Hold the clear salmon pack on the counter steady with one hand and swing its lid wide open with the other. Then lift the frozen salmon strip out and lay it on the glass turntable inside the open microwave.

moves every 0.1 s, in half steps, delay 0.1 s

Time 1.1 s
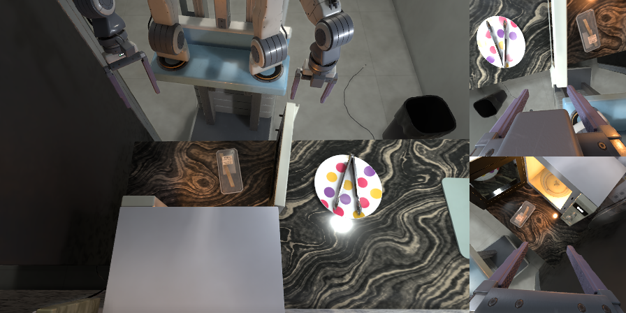C568 R434660361517591461419490442080e442598457 L555675370500600500401500517080e525597435

hold
R500496500 L500496500
R500488500e500488500 L500488500e500488500
R500476500e500476500 L500476500e500476500
R500462500e500460500 L500462500e500460500
R500448500e500450500 L500448500e500450500
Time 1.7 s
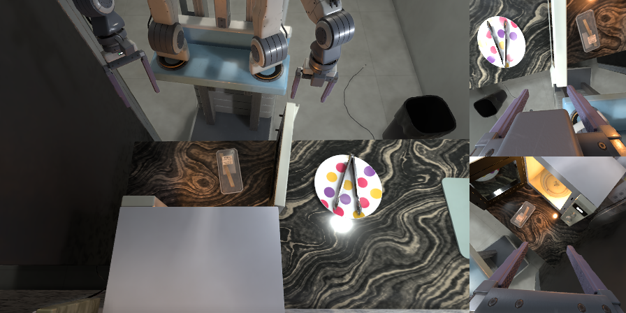C568 R434658361517591461419490442080e442597457 L555674370500600500401500517080e525596435

R500436500e500444500 L500436500e500444502
R500432500e500442500 L500432500e500442502
R500434500e500442500 L500434500e500442502
R500438500e500442500 L500438500e500442502
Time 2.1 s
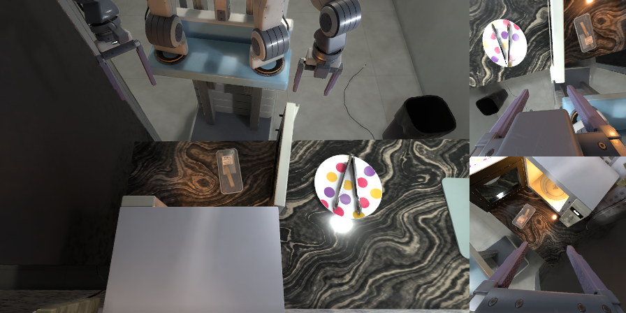C568 R434649361517591461419490442080e442588457 L555664370500600500401500517080e525588435

R500442500e500442500 L500442500e500442500
R500444500e500442500 L500444500e500442500
R500444500e500442500 L500444500e500442500
R500442500e500442500 L500442500e500442500
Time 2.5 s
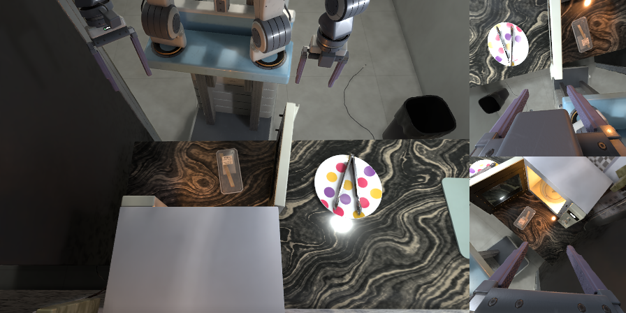C568 R434639361517591461419490442080e442579457 L555655370500600500401500517080e525578435

R500442500e500442500 L500442500e500442500
R500442500e500442500 L500442500e500442500
R500444500e500442500 L500444500e500442500
R500442500e500442500 L500442500e500442500
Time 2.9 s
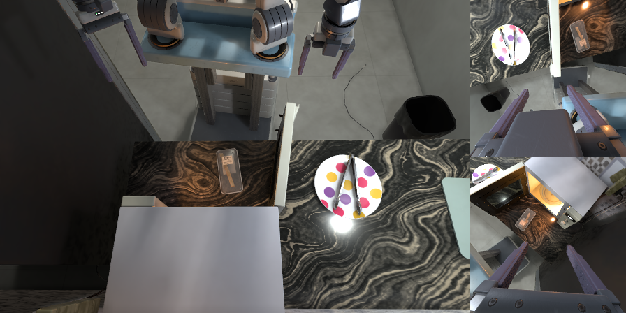C568 R434630361517591461419490442080e442570457 L555646370500600500401500517080e525569435

R500442500e500442500 L500444500e500442500
R500442500e500442500 L500444500e500442500
R500442500e500442500 L500442500e500442500
R500446500e500442500 L500446500e500442500
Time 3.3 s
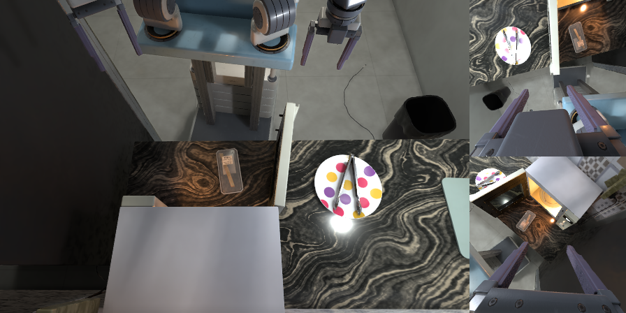C568 R434621361517591461419490442080e442561457 L555636370500600500401500517080e525560435

R500454502e500442500 L500454500e500442498
R500468502e500456500 L500468500e500454498
R500482500 L500482500
hold
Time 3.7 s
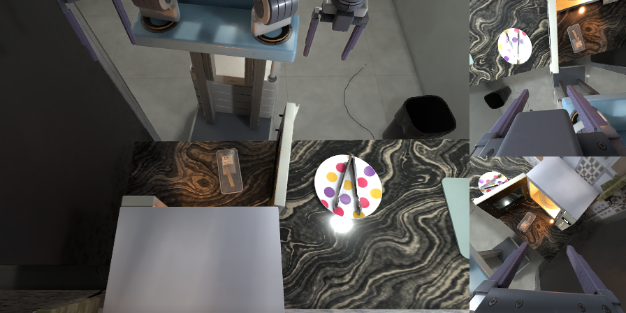C568 R434613361517591461419490442080e442552457 L555629370500600500401500517080e525551435

hold
hold
R506514499504498497500 L492510497502500502500
R513534496511498491500 L483528494504502503500
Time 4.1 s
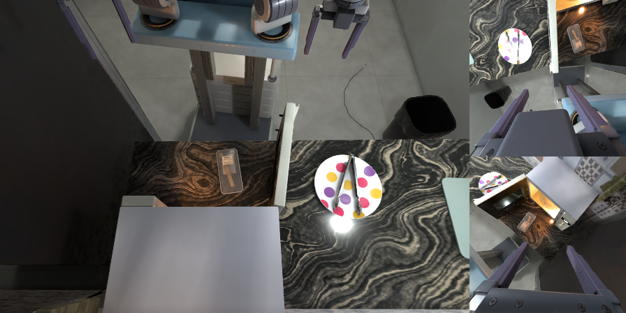C568 R434612361517591461419490442080e442551457 L555628370500600500401500517080e525550435

R525566493522496485500 L468554486507502505500
R534592490531494480500 L454578480509502505494
R542612489536494475500 L443594476511502508500
R548622488538496471500 L437606475509500507488
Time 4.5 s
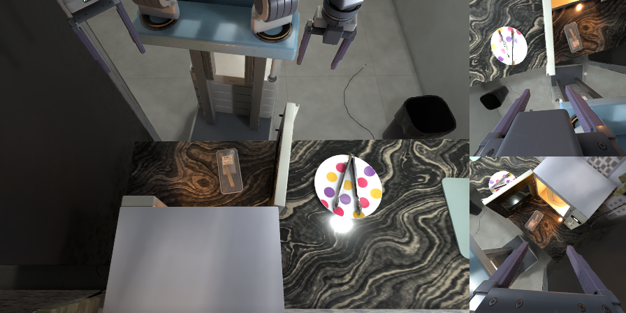C568 R438623360525593473420504440080e440549449 L550637368498600504402497518074e527549431

R550626491538498471500 L432610477507500505500
R552628491538498471500 L432614479506498503488
R554628491536500473500 L432614479504496503500
R554628489534502474500 L434616481502494502488
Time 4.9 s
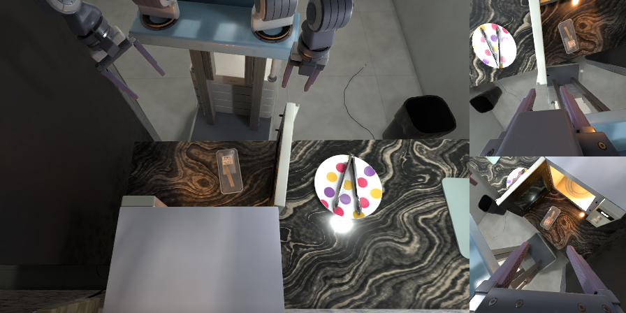C568 R446643358541591493424530442080e435550429 L540655364495599509402494517050e531549419

R552628489531506476500 L434616483500492500500
R550628489529508478500 L436618483498492498488
R550628489527508479500 L440618484496490497500
R550628489524510483500 L442620484492488497486
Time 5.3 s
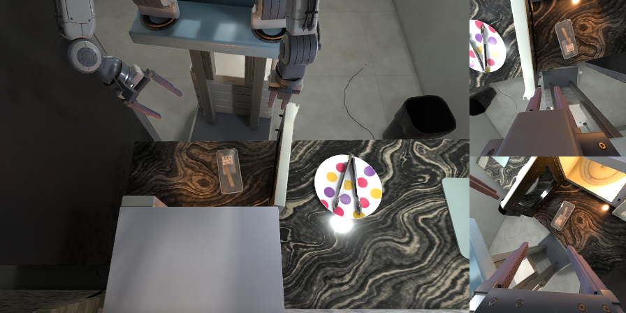C568 R454664356553585508428549451080e431557406 L529674361495599509401494513026e531552403

R548628488522512485500 L446622485488488496500
R548628488520514487500 L450622485487486494488
R546630486517514490500 L454624484483486494500
R546630488515516492500 L458626480478486495500
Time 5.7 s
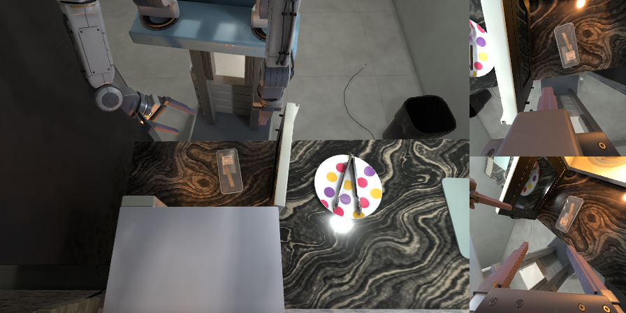C568 R462684354561578514430561462080e430570386 L521693358497600504400497506000e526560385

R544630488515516494500 L460626479476486497500
R544630488513518494500 L464626479472486498500
R544632488513518496500 L467626477470486500500
R544632488511520495500 L469626476466486501500
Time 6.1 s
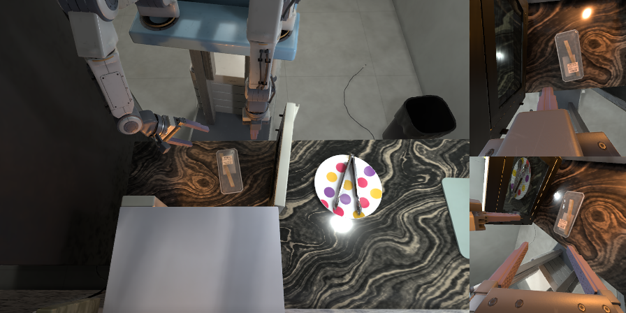C568 R469705352565574515430566474080e431587371 L514714355500600491400500499000e517574367

R544630488508520497500 L471626478463488505500
R544624488506520497500 L472620482463490507500
R538606491506518499500 L477602489466492510500
R529584492504516499500 L483578494472494510500
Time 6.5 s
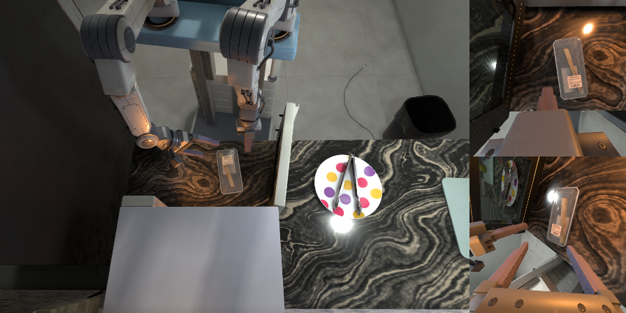C568 R477725350568572512429569485080e434606362 L510734352499596472400497492000e506598354

R521556495 L488552496481496510500
R513534496 L492530499
R506518499500504500500 L494516499
hold
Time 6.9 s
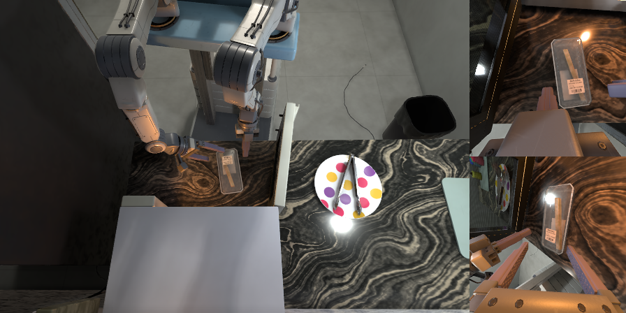C568 R480735349569572510429570490080e436617359 L508742351496593462401491491000e501615350

hold
L500500500
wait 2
R510514499 L498514500498500500500
R518530500 L494532499
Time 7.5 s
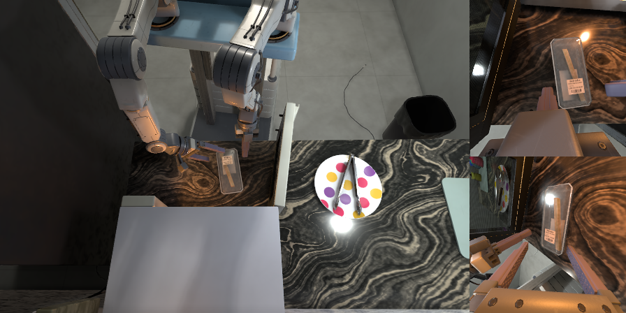C568 R480735349569572509429570491080e436618359 L508743351495592462401491491000e501616349

R526546501 L490546499
R528552504500498500500 L488550496
R524550503 L490548499
R518544502 L492542499
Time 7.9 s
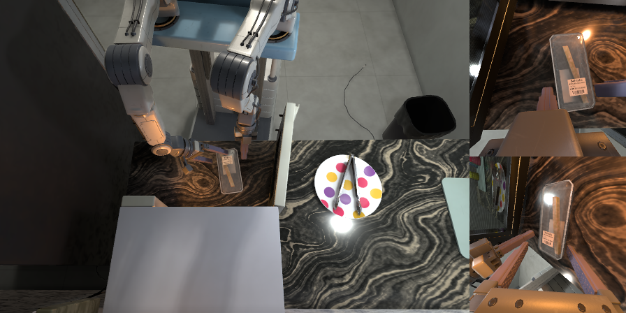C568 R483741349569572509429570491080e439623359 L506749351495592461401491491000e499622349

R512532502 L494528499
R506522501
hold
R500506500
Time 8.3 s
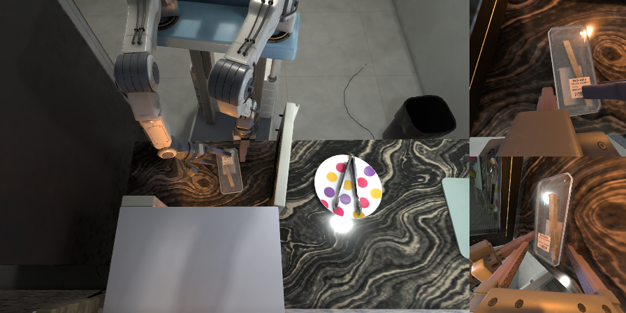C568 R486747349569572510429570490080e441629358 L505754351495592461401491491000e497628349

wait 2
R500492500 L498500500
R500480500
R502476500
R504478501 L498498500
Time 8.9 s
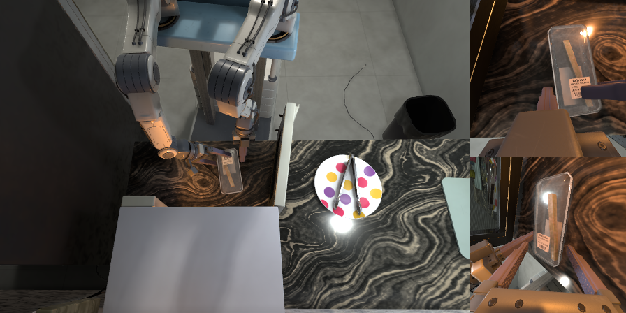C568 R486747349569572510429569490080e441629358 L505754351495592461401491491000e497628349

R510488501 L496500499
R512494502
R514498502 L494500499
hold
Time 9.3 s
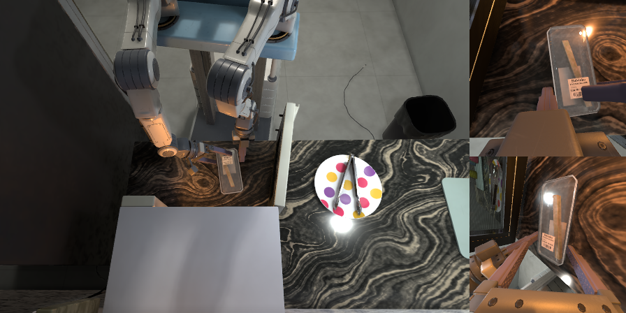C568 R487744349569572510429570490080e442626358 L505754351495592461401491491000e496628350

R508500501 L496498499
R508502501 L494498499500500500500
hold
hold
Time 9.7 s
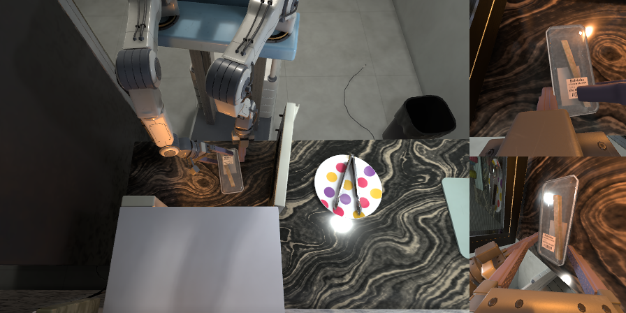C568 R488744349568572510428569490080e443626358 L505754351496592461401491490000e496627350

R506502501
L494500497
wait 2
R510502501 L490500497
R514502502 L486500496
R518502504 L482500496
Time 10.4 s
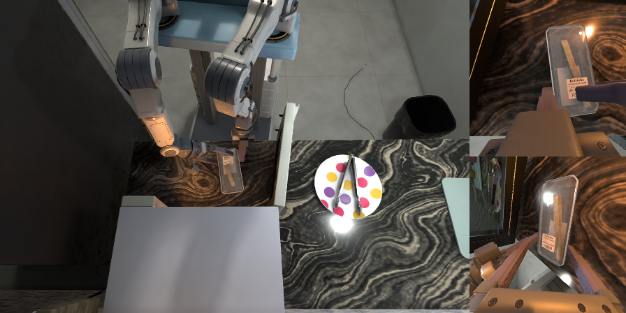C568 R488744349568573510428568490080e444626359 L504754351497592462401492490000e495627350

R522502503 L480500495
R522500503505500495500
R522500501511500495500
R522498499517500494500
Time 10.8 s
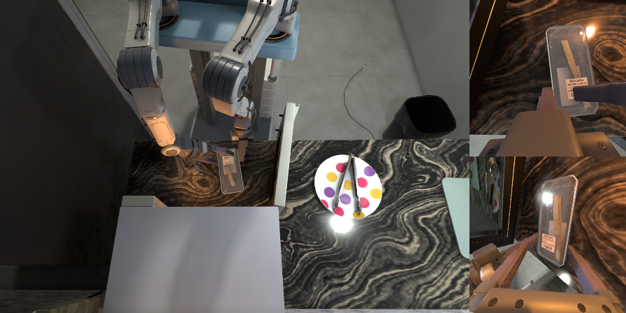C568 R488745349566574509426567491080e445625359 L504754351498592462401493488000e494627351

R520498499519500494500
R522498499523500493500
R520498499525500493500
R523498497529500494500
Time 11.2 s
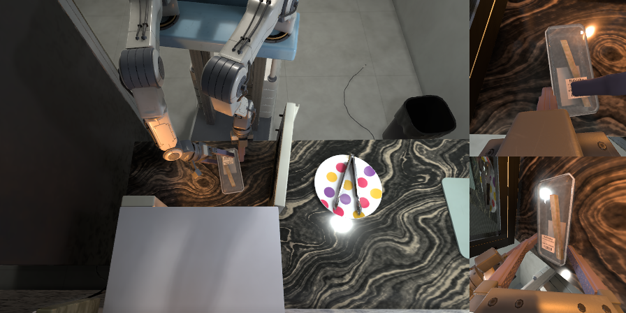C568 R488744349565575516425566496080e445626359 L504754351498592462401493488000e494627351

R523498497533502494500
R521500497537502495500
R519502496539502495500
R519504496541500495500
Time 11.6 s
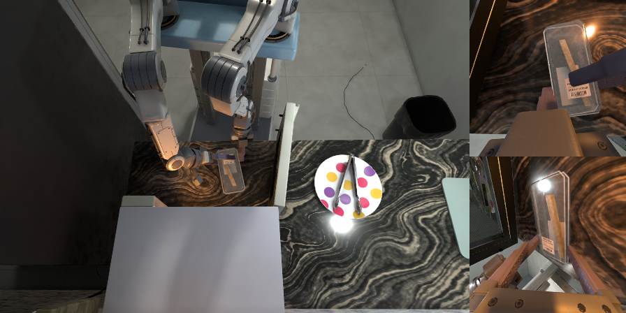C568 R489744347563572527424564507080e446630359 L504754351498592462401493488000e493627351

R516504498539500497500
R512502502521502495500 L487500492
R507500507501502492500 L491500493
R505498511480502487500 L499500494
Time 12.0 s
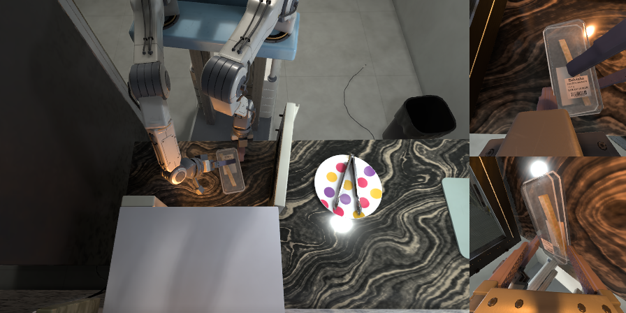C568 R489744346562568540422560519080e446638359 L504754351498592462401493489000e493627351

R502496514465502487500 L507500495
R502494516457500486500 L506500497
R502492516455500490500 L506498499
R500486514457500492500 L506498499
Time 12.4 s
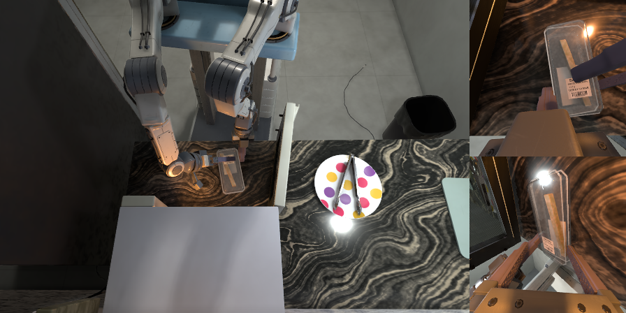C568 R489743347565570530425566510080e445632358 L505754351496592462401492490000e496627350

R498482512461500493500 L508500501
R497482510468500496500 L512500502
R497484508476500497500 L516500504
L514500502
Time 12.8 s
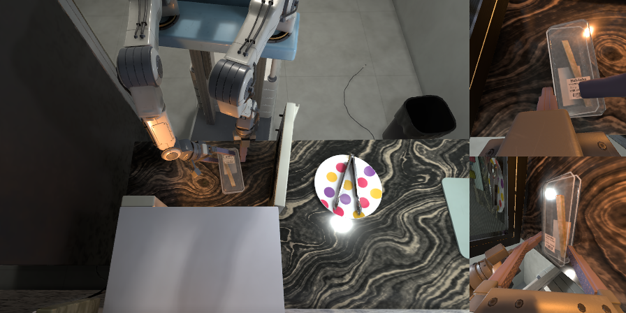C568 R489741349568572514428569495080e444624359 L506754351496592461401491490000e498628349

R499494504
hold
hold
hold
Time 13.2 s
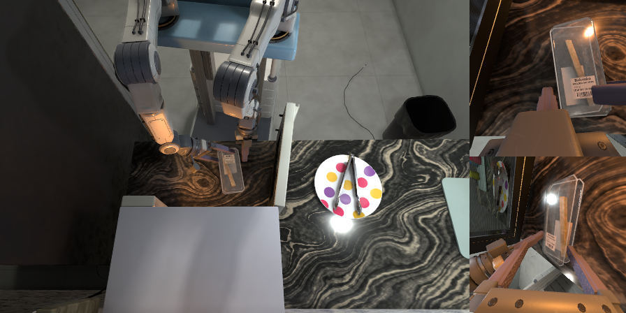C568 R489740350569572509429569491080e444622359 L508754351496592461401491490000e500628348

hold
R492500499 L501490510500500502500
R482502496 L501482522497502506500
R469504490498500500500 L499474538494506513500
R458508482496502501500 L493472552493510521500
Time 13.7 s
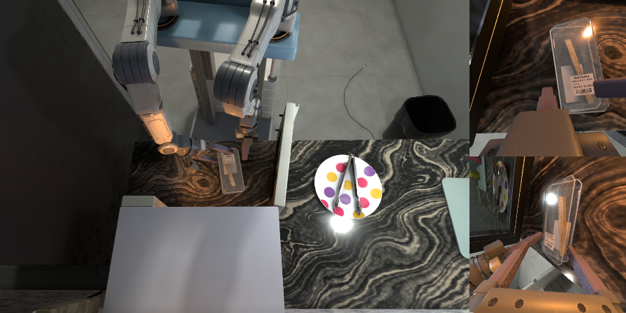C568 R488740349569572509429569490080e443622359 L508753353494592461401490491000e500628348

R449512471492504503500 L487470565490514529500
R445516460490508503500 L481468570487516535500
R447518457489510505500 L465468564487518539500
R451518457489510505460 L449468548487516539500
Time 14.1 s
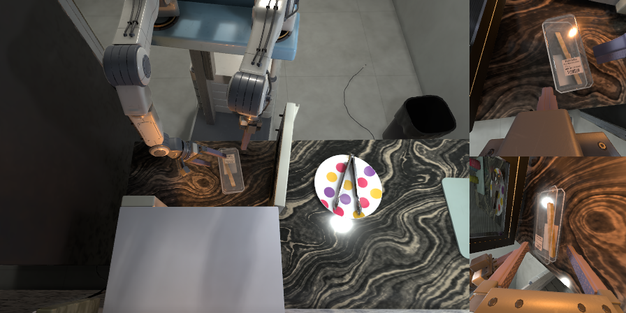C568 R480742345568573504428568489080e438623359 L506748363477587457403474500000e507634346

R462514467492508503500 L424470526487516537500
R471510474492506501460 L404474507487516535500
R484504484496502501460 L404480497490514529500
R491502493498502502467 L416486493491512523500
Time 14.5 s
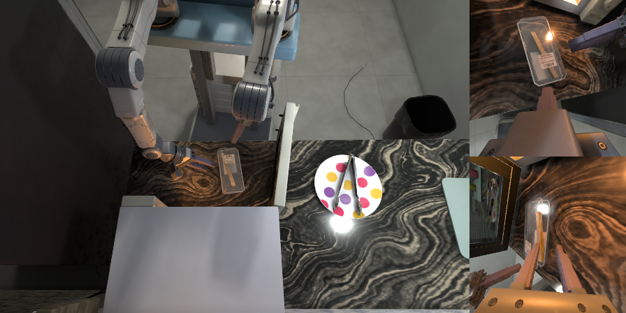C568 R474744340567574498426567489019e433625359 L494743367457578454411456510000e510641346

L442490494494508515500
L464494495497504510500
hold
hold
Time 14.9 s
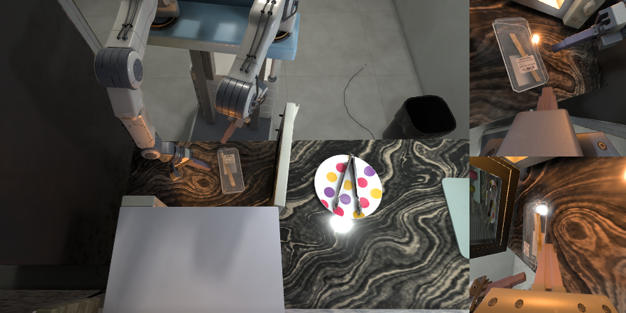C568 R473744339567574497426566489000e432625359 L485742366449572454415449515000e500642349

hold
L498500500
hold
hold
R504504499 L500514500
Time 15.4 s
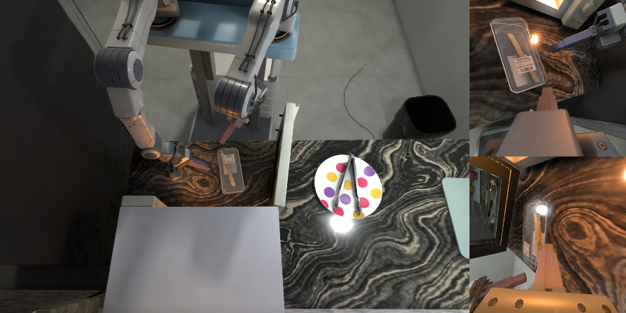C568 R473744339567575497426566489000e432625359 L484742366448572454415449515000e499642349

R508508499 L500526498
R514514500 L501538496500500502500
R518518498 L501540492
R522522499 L502534488
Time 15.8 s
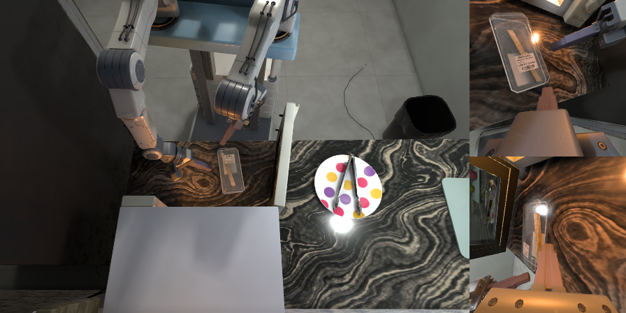C568 R474745339567575497426566489000e433626359 L484746365448572454416449515000e499644349

R524524499 L502522486
R524520499 L502512486
R522518501 L501506490
R518512500500500498500 L501504492
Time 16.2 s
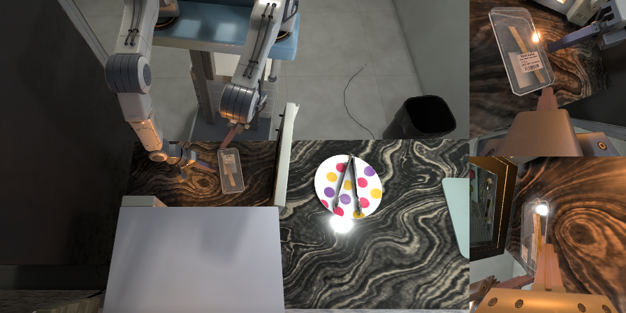C568 R478749339567575497426566489000e436630358 L484750363447571454416448515000e502647349

R516508502 L501504496
R514506502 L500506498
R514504502 L500506500
hold
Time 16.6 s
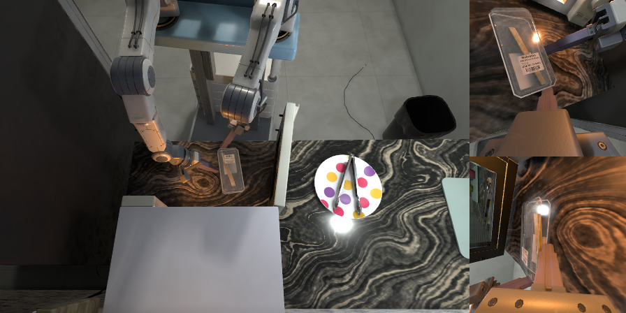C568 R481750339567574498426567489000e438632358 L484750363447571454416448516000e503647349

hold
hold
hold
R504492503498500502500
R510482503
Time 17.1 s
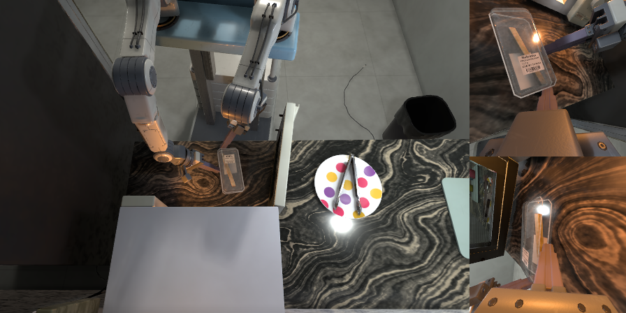C568 R482751339567574497426567489000e439632358 L484750363447571453416448516000e503648349

R514472502
R518464502
R528458504
R539454507
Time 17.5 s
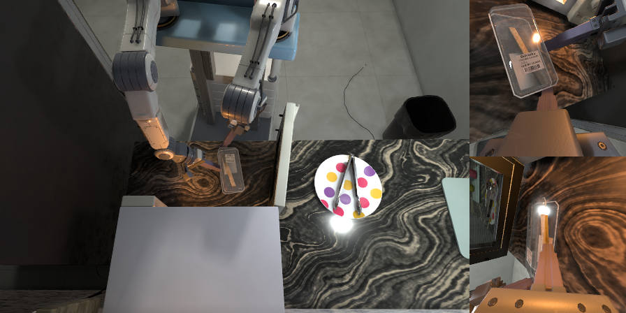C568 R484746339567574497426566489000e440628358 L484750363447571453416448516000e503648349

R557450510
R573448512
R585452513
R593462514
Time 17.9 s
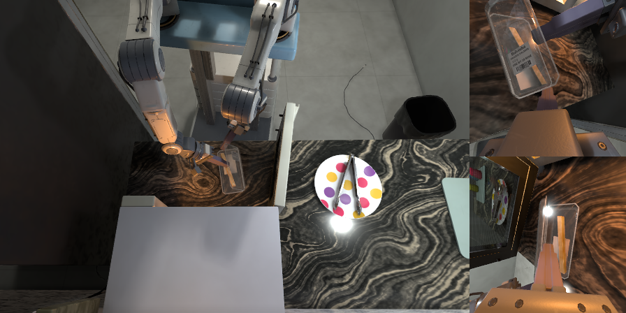C568 R493738341567575497426566489000e447620359 L484750363447571453416448516000e503648349

R597484515
R597506515
R589530514
R579544513
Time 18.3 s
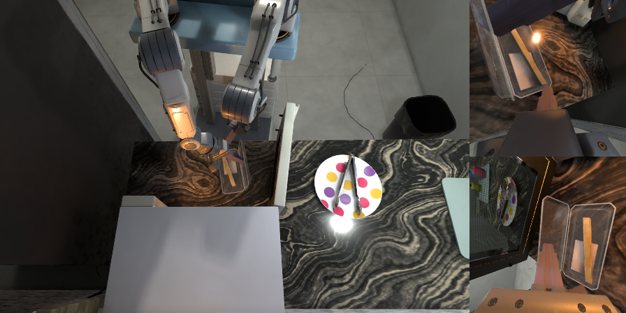C568 R508736343566575497426566489000e459617362 L484750363447571453416448516000e503648349

R565552511
R551552509
hold
R510512501
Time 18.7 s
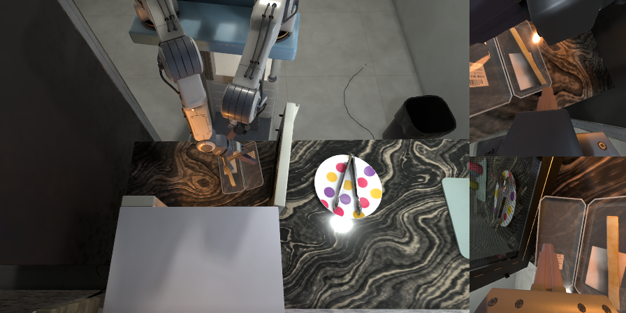C568 R518744345567575497426566489000e468624364 L484750363447571453416448516000e503648349

R482480496500502500500
R457458492502506498500 L500502502
R425458486506514497500 L500488502
R397468482509524493510 L500474500500500498510
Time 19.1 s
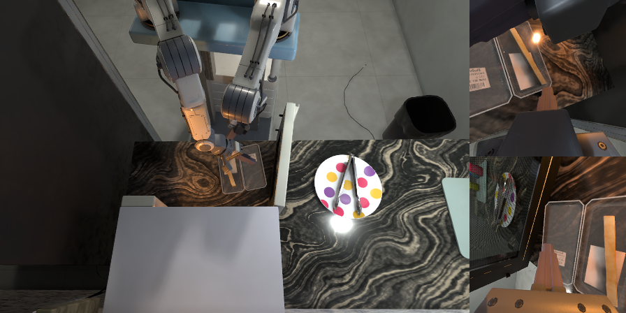C568 R515741344567574496426566491000e467624364 L484750363447571453416448516000e503648349

R375482481513534492507 L501468494501496494506
R361492483515540492526 L504472488500492488500
R357500483515544496500 L505482480500484482506
R355508485516544498538 L508492473499478476508
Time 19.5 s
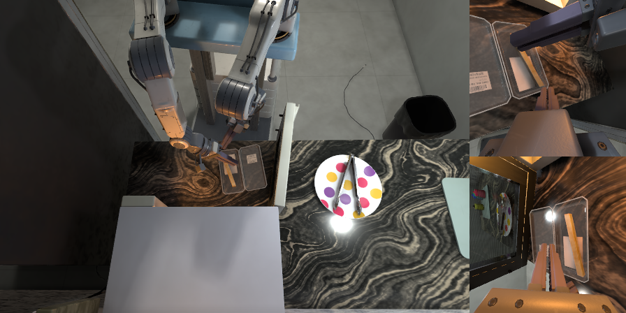C568 R496738341568572489428569509018e453620360 L485746362451573452414451513003e500643349

R359516485516544502500 L508496467498472471500
R363522486516542504506 L509496465498468467504
R374520489514536504500 L509496463499468466500
R390516489510528503500 L511494463499466466504
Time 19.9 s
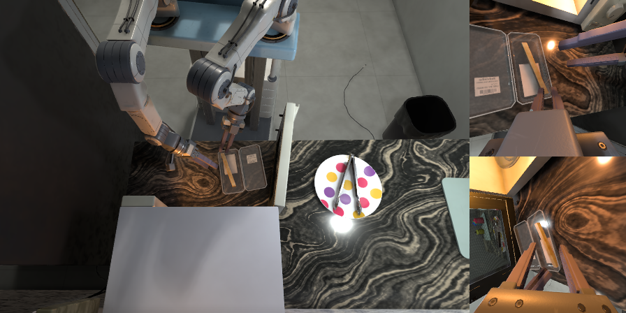C568 R473741339564574479433567531048e435620359 L486745356471579446406466501014e484635356

R416508491 L511494465499466466500
R442504494 L510494467499466466504
R466500495 L510494467499468466500
L510494471498468467500
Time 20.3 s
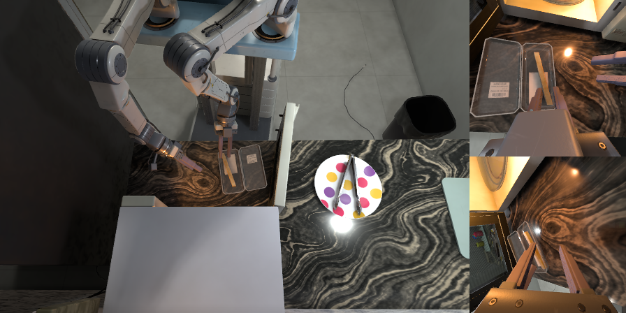C568 R460742337561575476436566539048e423621360 L488745351496582443403484484022e472626367

L507494475499472474500
L504496482499478480500
L504498488500486486500
L503500494501490490503
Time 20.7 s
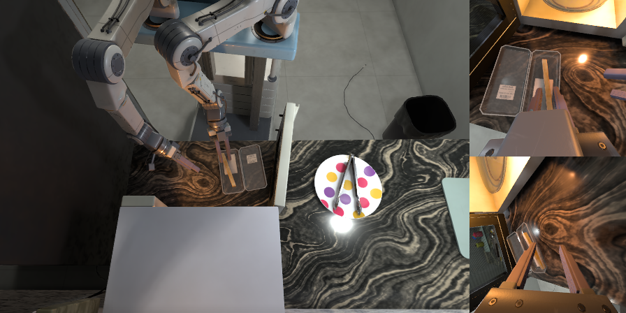C568 R459742337561575476435565540048e422621360 L489744347516580443405498470022e467621372

hold
L500498498500498498500
hold
hold
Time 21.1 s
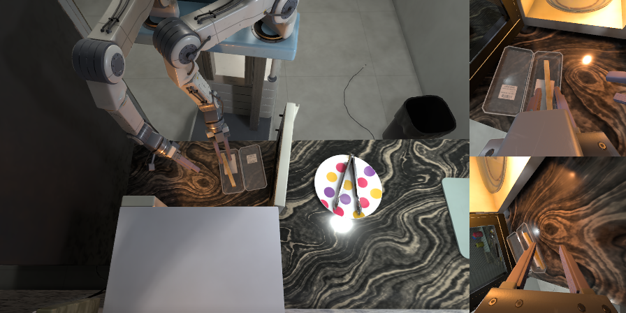C568 R459742337561575475435565539048e422621360 L489744346520580444406501467025e466621374

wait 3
L502514498
L503530496498500502500
L504542497
L502546498
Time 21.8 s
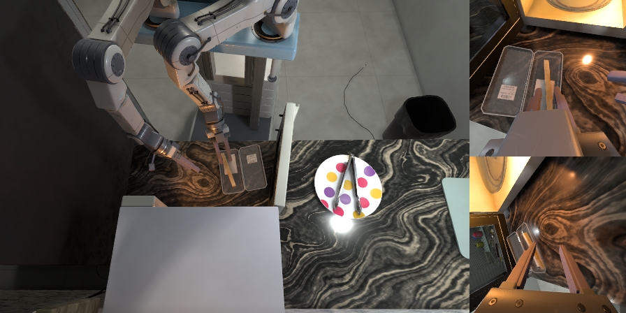C568 R459742337561575475435565539048e422621360 L489746346520580443406500467025e466622373

L502540500
L500532500
L500520500
hold
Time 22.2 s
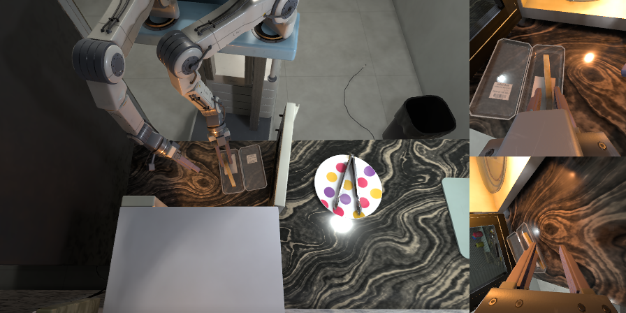C568 R459742337561575476435565539048e422621360 L490752345520580443406500467025e466629372

hold
L500502500500500500496
hold
L500500500500500500496
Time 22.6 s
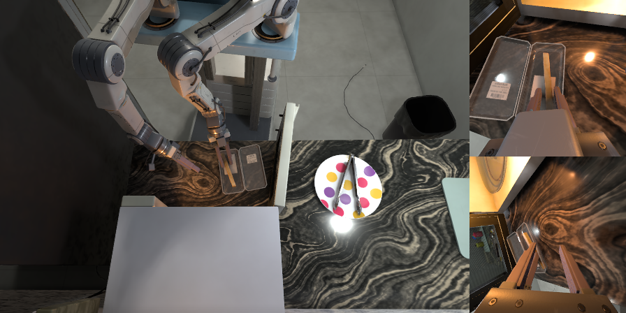C568 R459742337561575475435565539048e422621360 L490753345520580443406500467022e466631372

hold
L500500500500500500496
hold
L500500500500500500496
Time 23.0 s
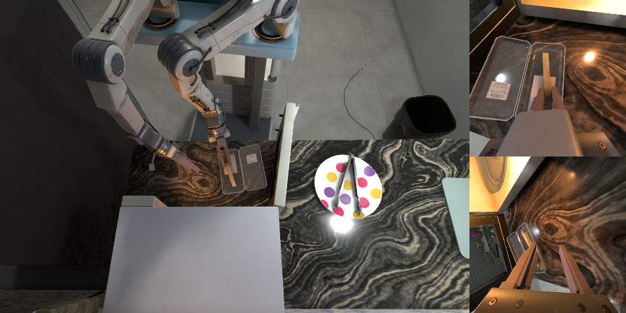C568 R459742337561575476435565539048e422621360 L490754345520580443406500467015e466631372

hold
L500498500500500500496
L500486500500500500505
L500472498
L503454492
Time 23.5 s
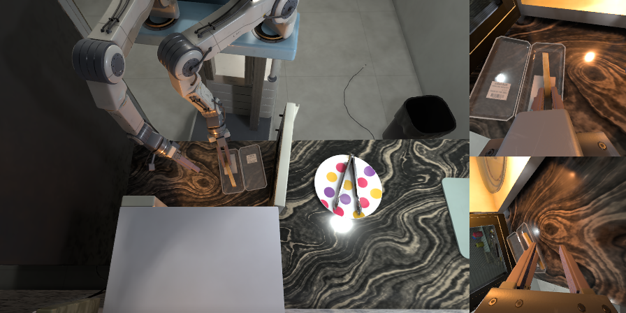C568 R459742337561575476435565539048e422621360 L490753345520580443406500467014e466630372

L506444487
L506444483
L506452483
L506468487
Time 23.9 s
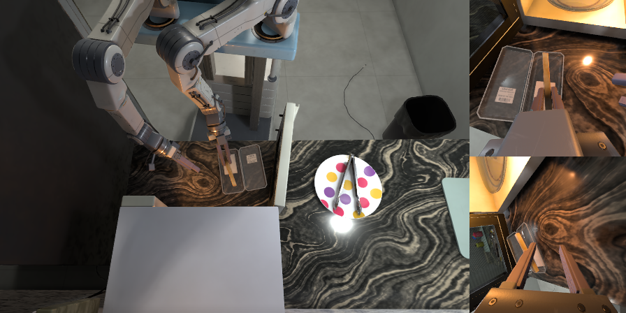C568 R459742337561575476435565539048e422621360 L490745344519580443406500467014e468622371

L505480493
L503490494
L500494498
hold
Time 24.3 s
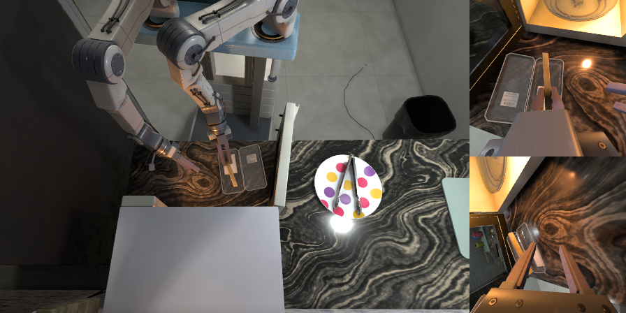C568 R459742337561575476435565539048e422621360 L491741342520580443406500467014e469618370

hold
hold
L498494482498504500500
L498486457496508499500
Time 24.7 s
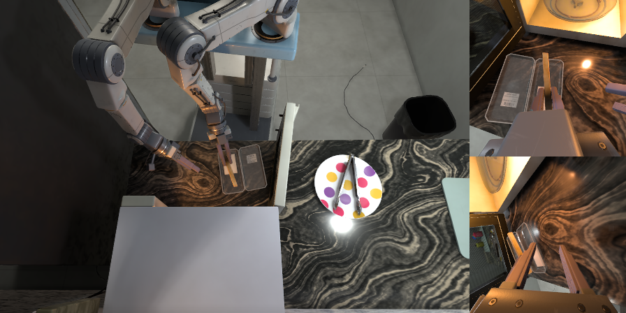C568 R459742337561575476435565539048e422621360 L491741342520580443406500467014e469618370

L494474423492512499500
L490466394488516498500
L489462371484520496500
L491462360482522496500
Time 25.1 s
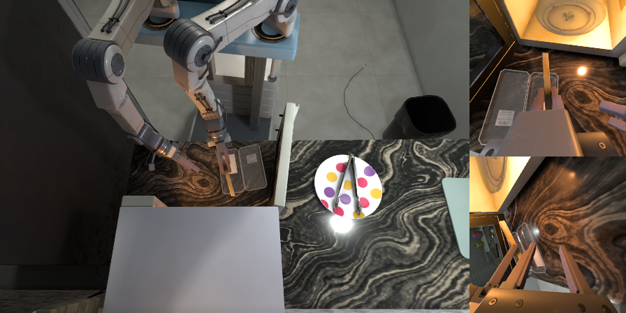C568 R459742337561575475435565539048e422621360 L490737330516577438404499474014e475615366

L491466356482522496500
L491472356482522498500
L491482356482522498500
L493490358484520498500
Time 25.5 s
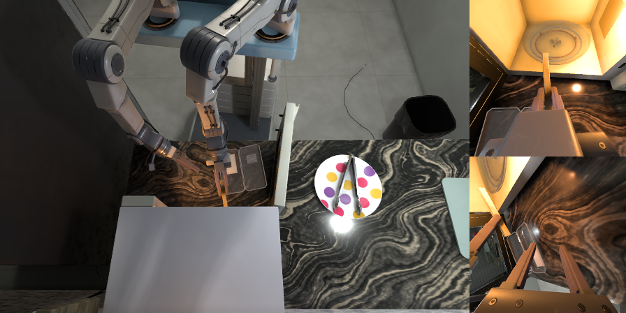C568 R459742337561575475435565539048e422621360 L488732307509571430401499486014e484614358

L495494358484520498500
L494498362484520498500
L495504372486516498500
L497510387490512499500
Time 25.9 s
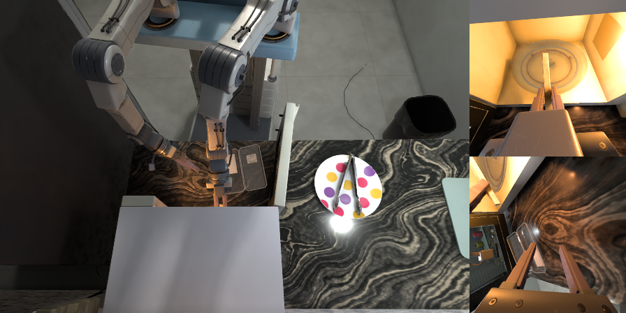C568 R459742337561575475435565539048e422621360 L487732284502564423400500497014e493619352

L497516403494508499500
L499520419
L498524439
L500524458
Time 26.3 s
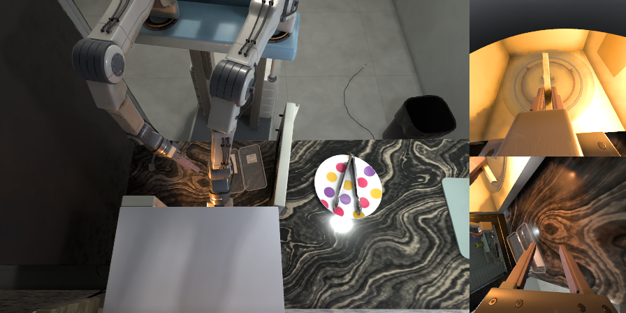C568 R459742337561575475435565539048e422621360 L486734269499562421400500501014e498628349

L499524476
L500522488
L501522494
L500520498
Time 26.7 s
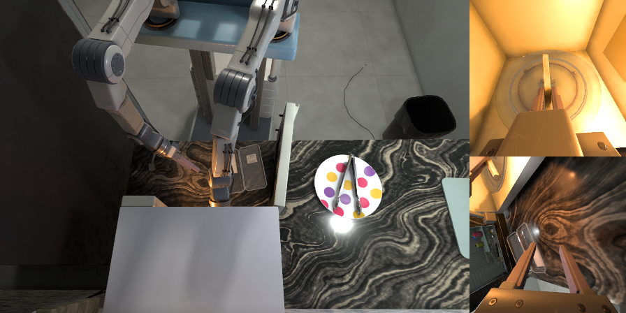C568 R459742337561575475435565539048e422621360 L486738265499562421400500501014e500634348

L500514500
hold
hold
L500502500
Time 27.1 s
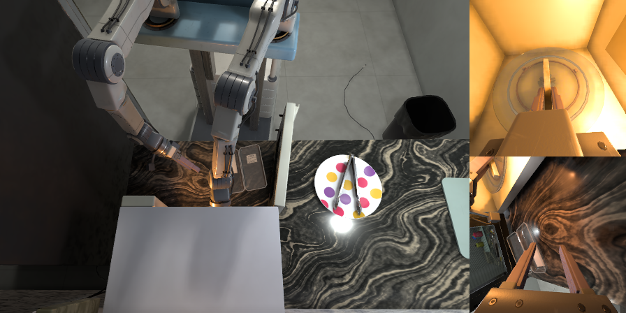C568 R459742337561575476435565539048e422621360 L486740264499562421400500501014e500637348

hold
hold
hold
L500502500500500500516
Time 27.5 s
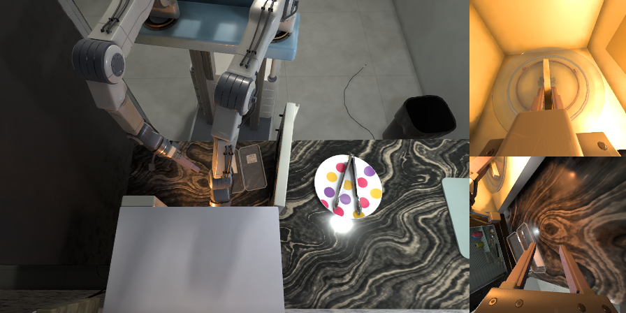C568 R459742337561575476435565539048e422621360 L486740264499562421400500501014e500637348

hold
hold
hold
L502500502
L500492514
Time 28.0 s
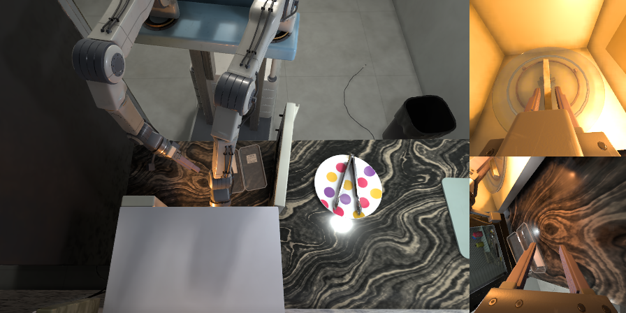C568 R459742337561575475435565539048e422621360 L486740264499562421400500501030e500637349

L500482528500500500504
L500470546502500500500
L499462564504500501509
L500462591510500499500
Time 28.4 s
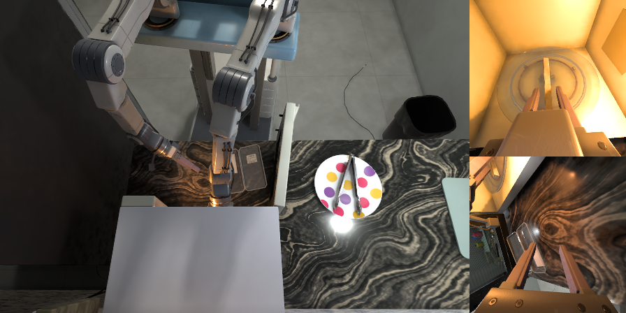C568 R459742337561575476435565539048e422621360 L486738269499562422400500501043e499633349

L499466613516500500509
L501470629520500499500
L502472637522500499508
L502474637522500499500
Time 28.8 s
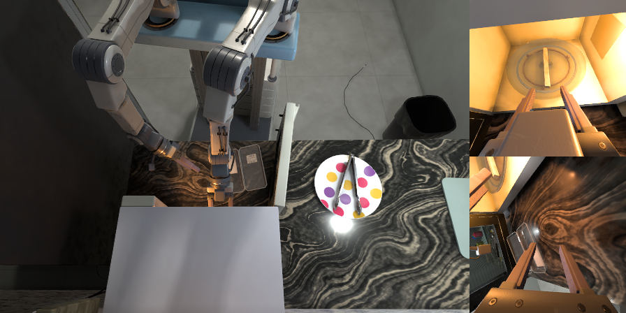C568 R459742337561575476435565539048e422621360 L486732287499568427400500501060e496620351

L501476629522500499504
L502480607518500500500
L502484579514500500500
L502492549
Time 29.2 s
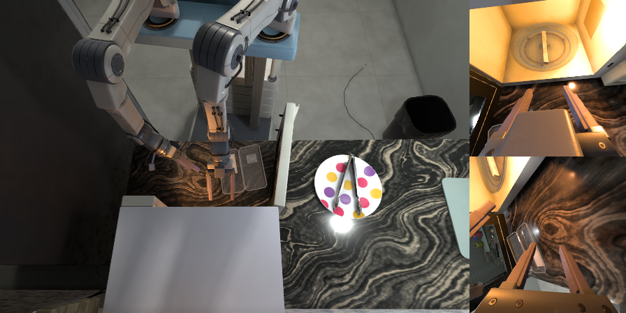C568 R459742337561575476435565539048e422621360 L486728306499576435400500501064e492608356

hold
hold
hold
hold
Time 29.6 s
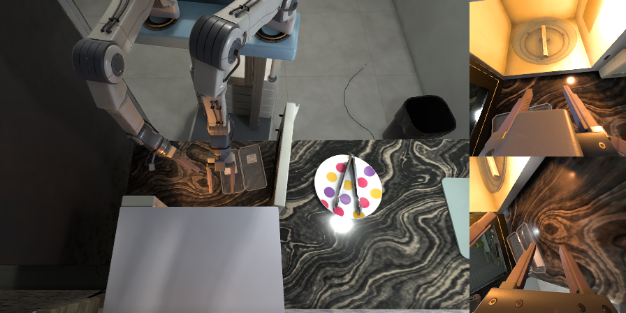C568 R459742337561575476435565539048e422621360 L487728311499577437400500501064e491605357

L500498500
hold
hold
L500500500
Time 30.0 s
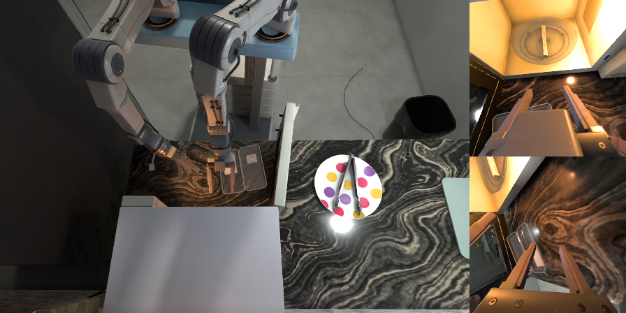C568 R459742337561575475435565539048e422621360 L487728311499578437400500501064e491605357

hold
hold
hold
hold
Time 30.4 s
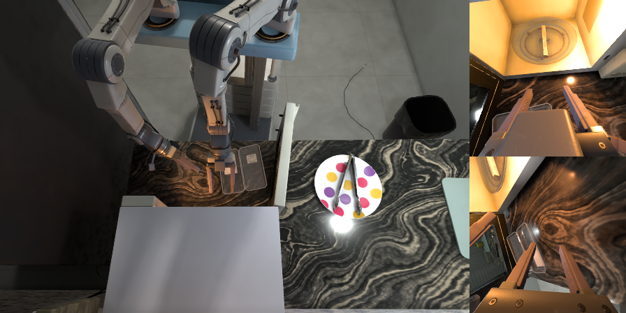C568 R459742337561575475435565539048e422621360 L487728311499578437400500501064e491605357

done
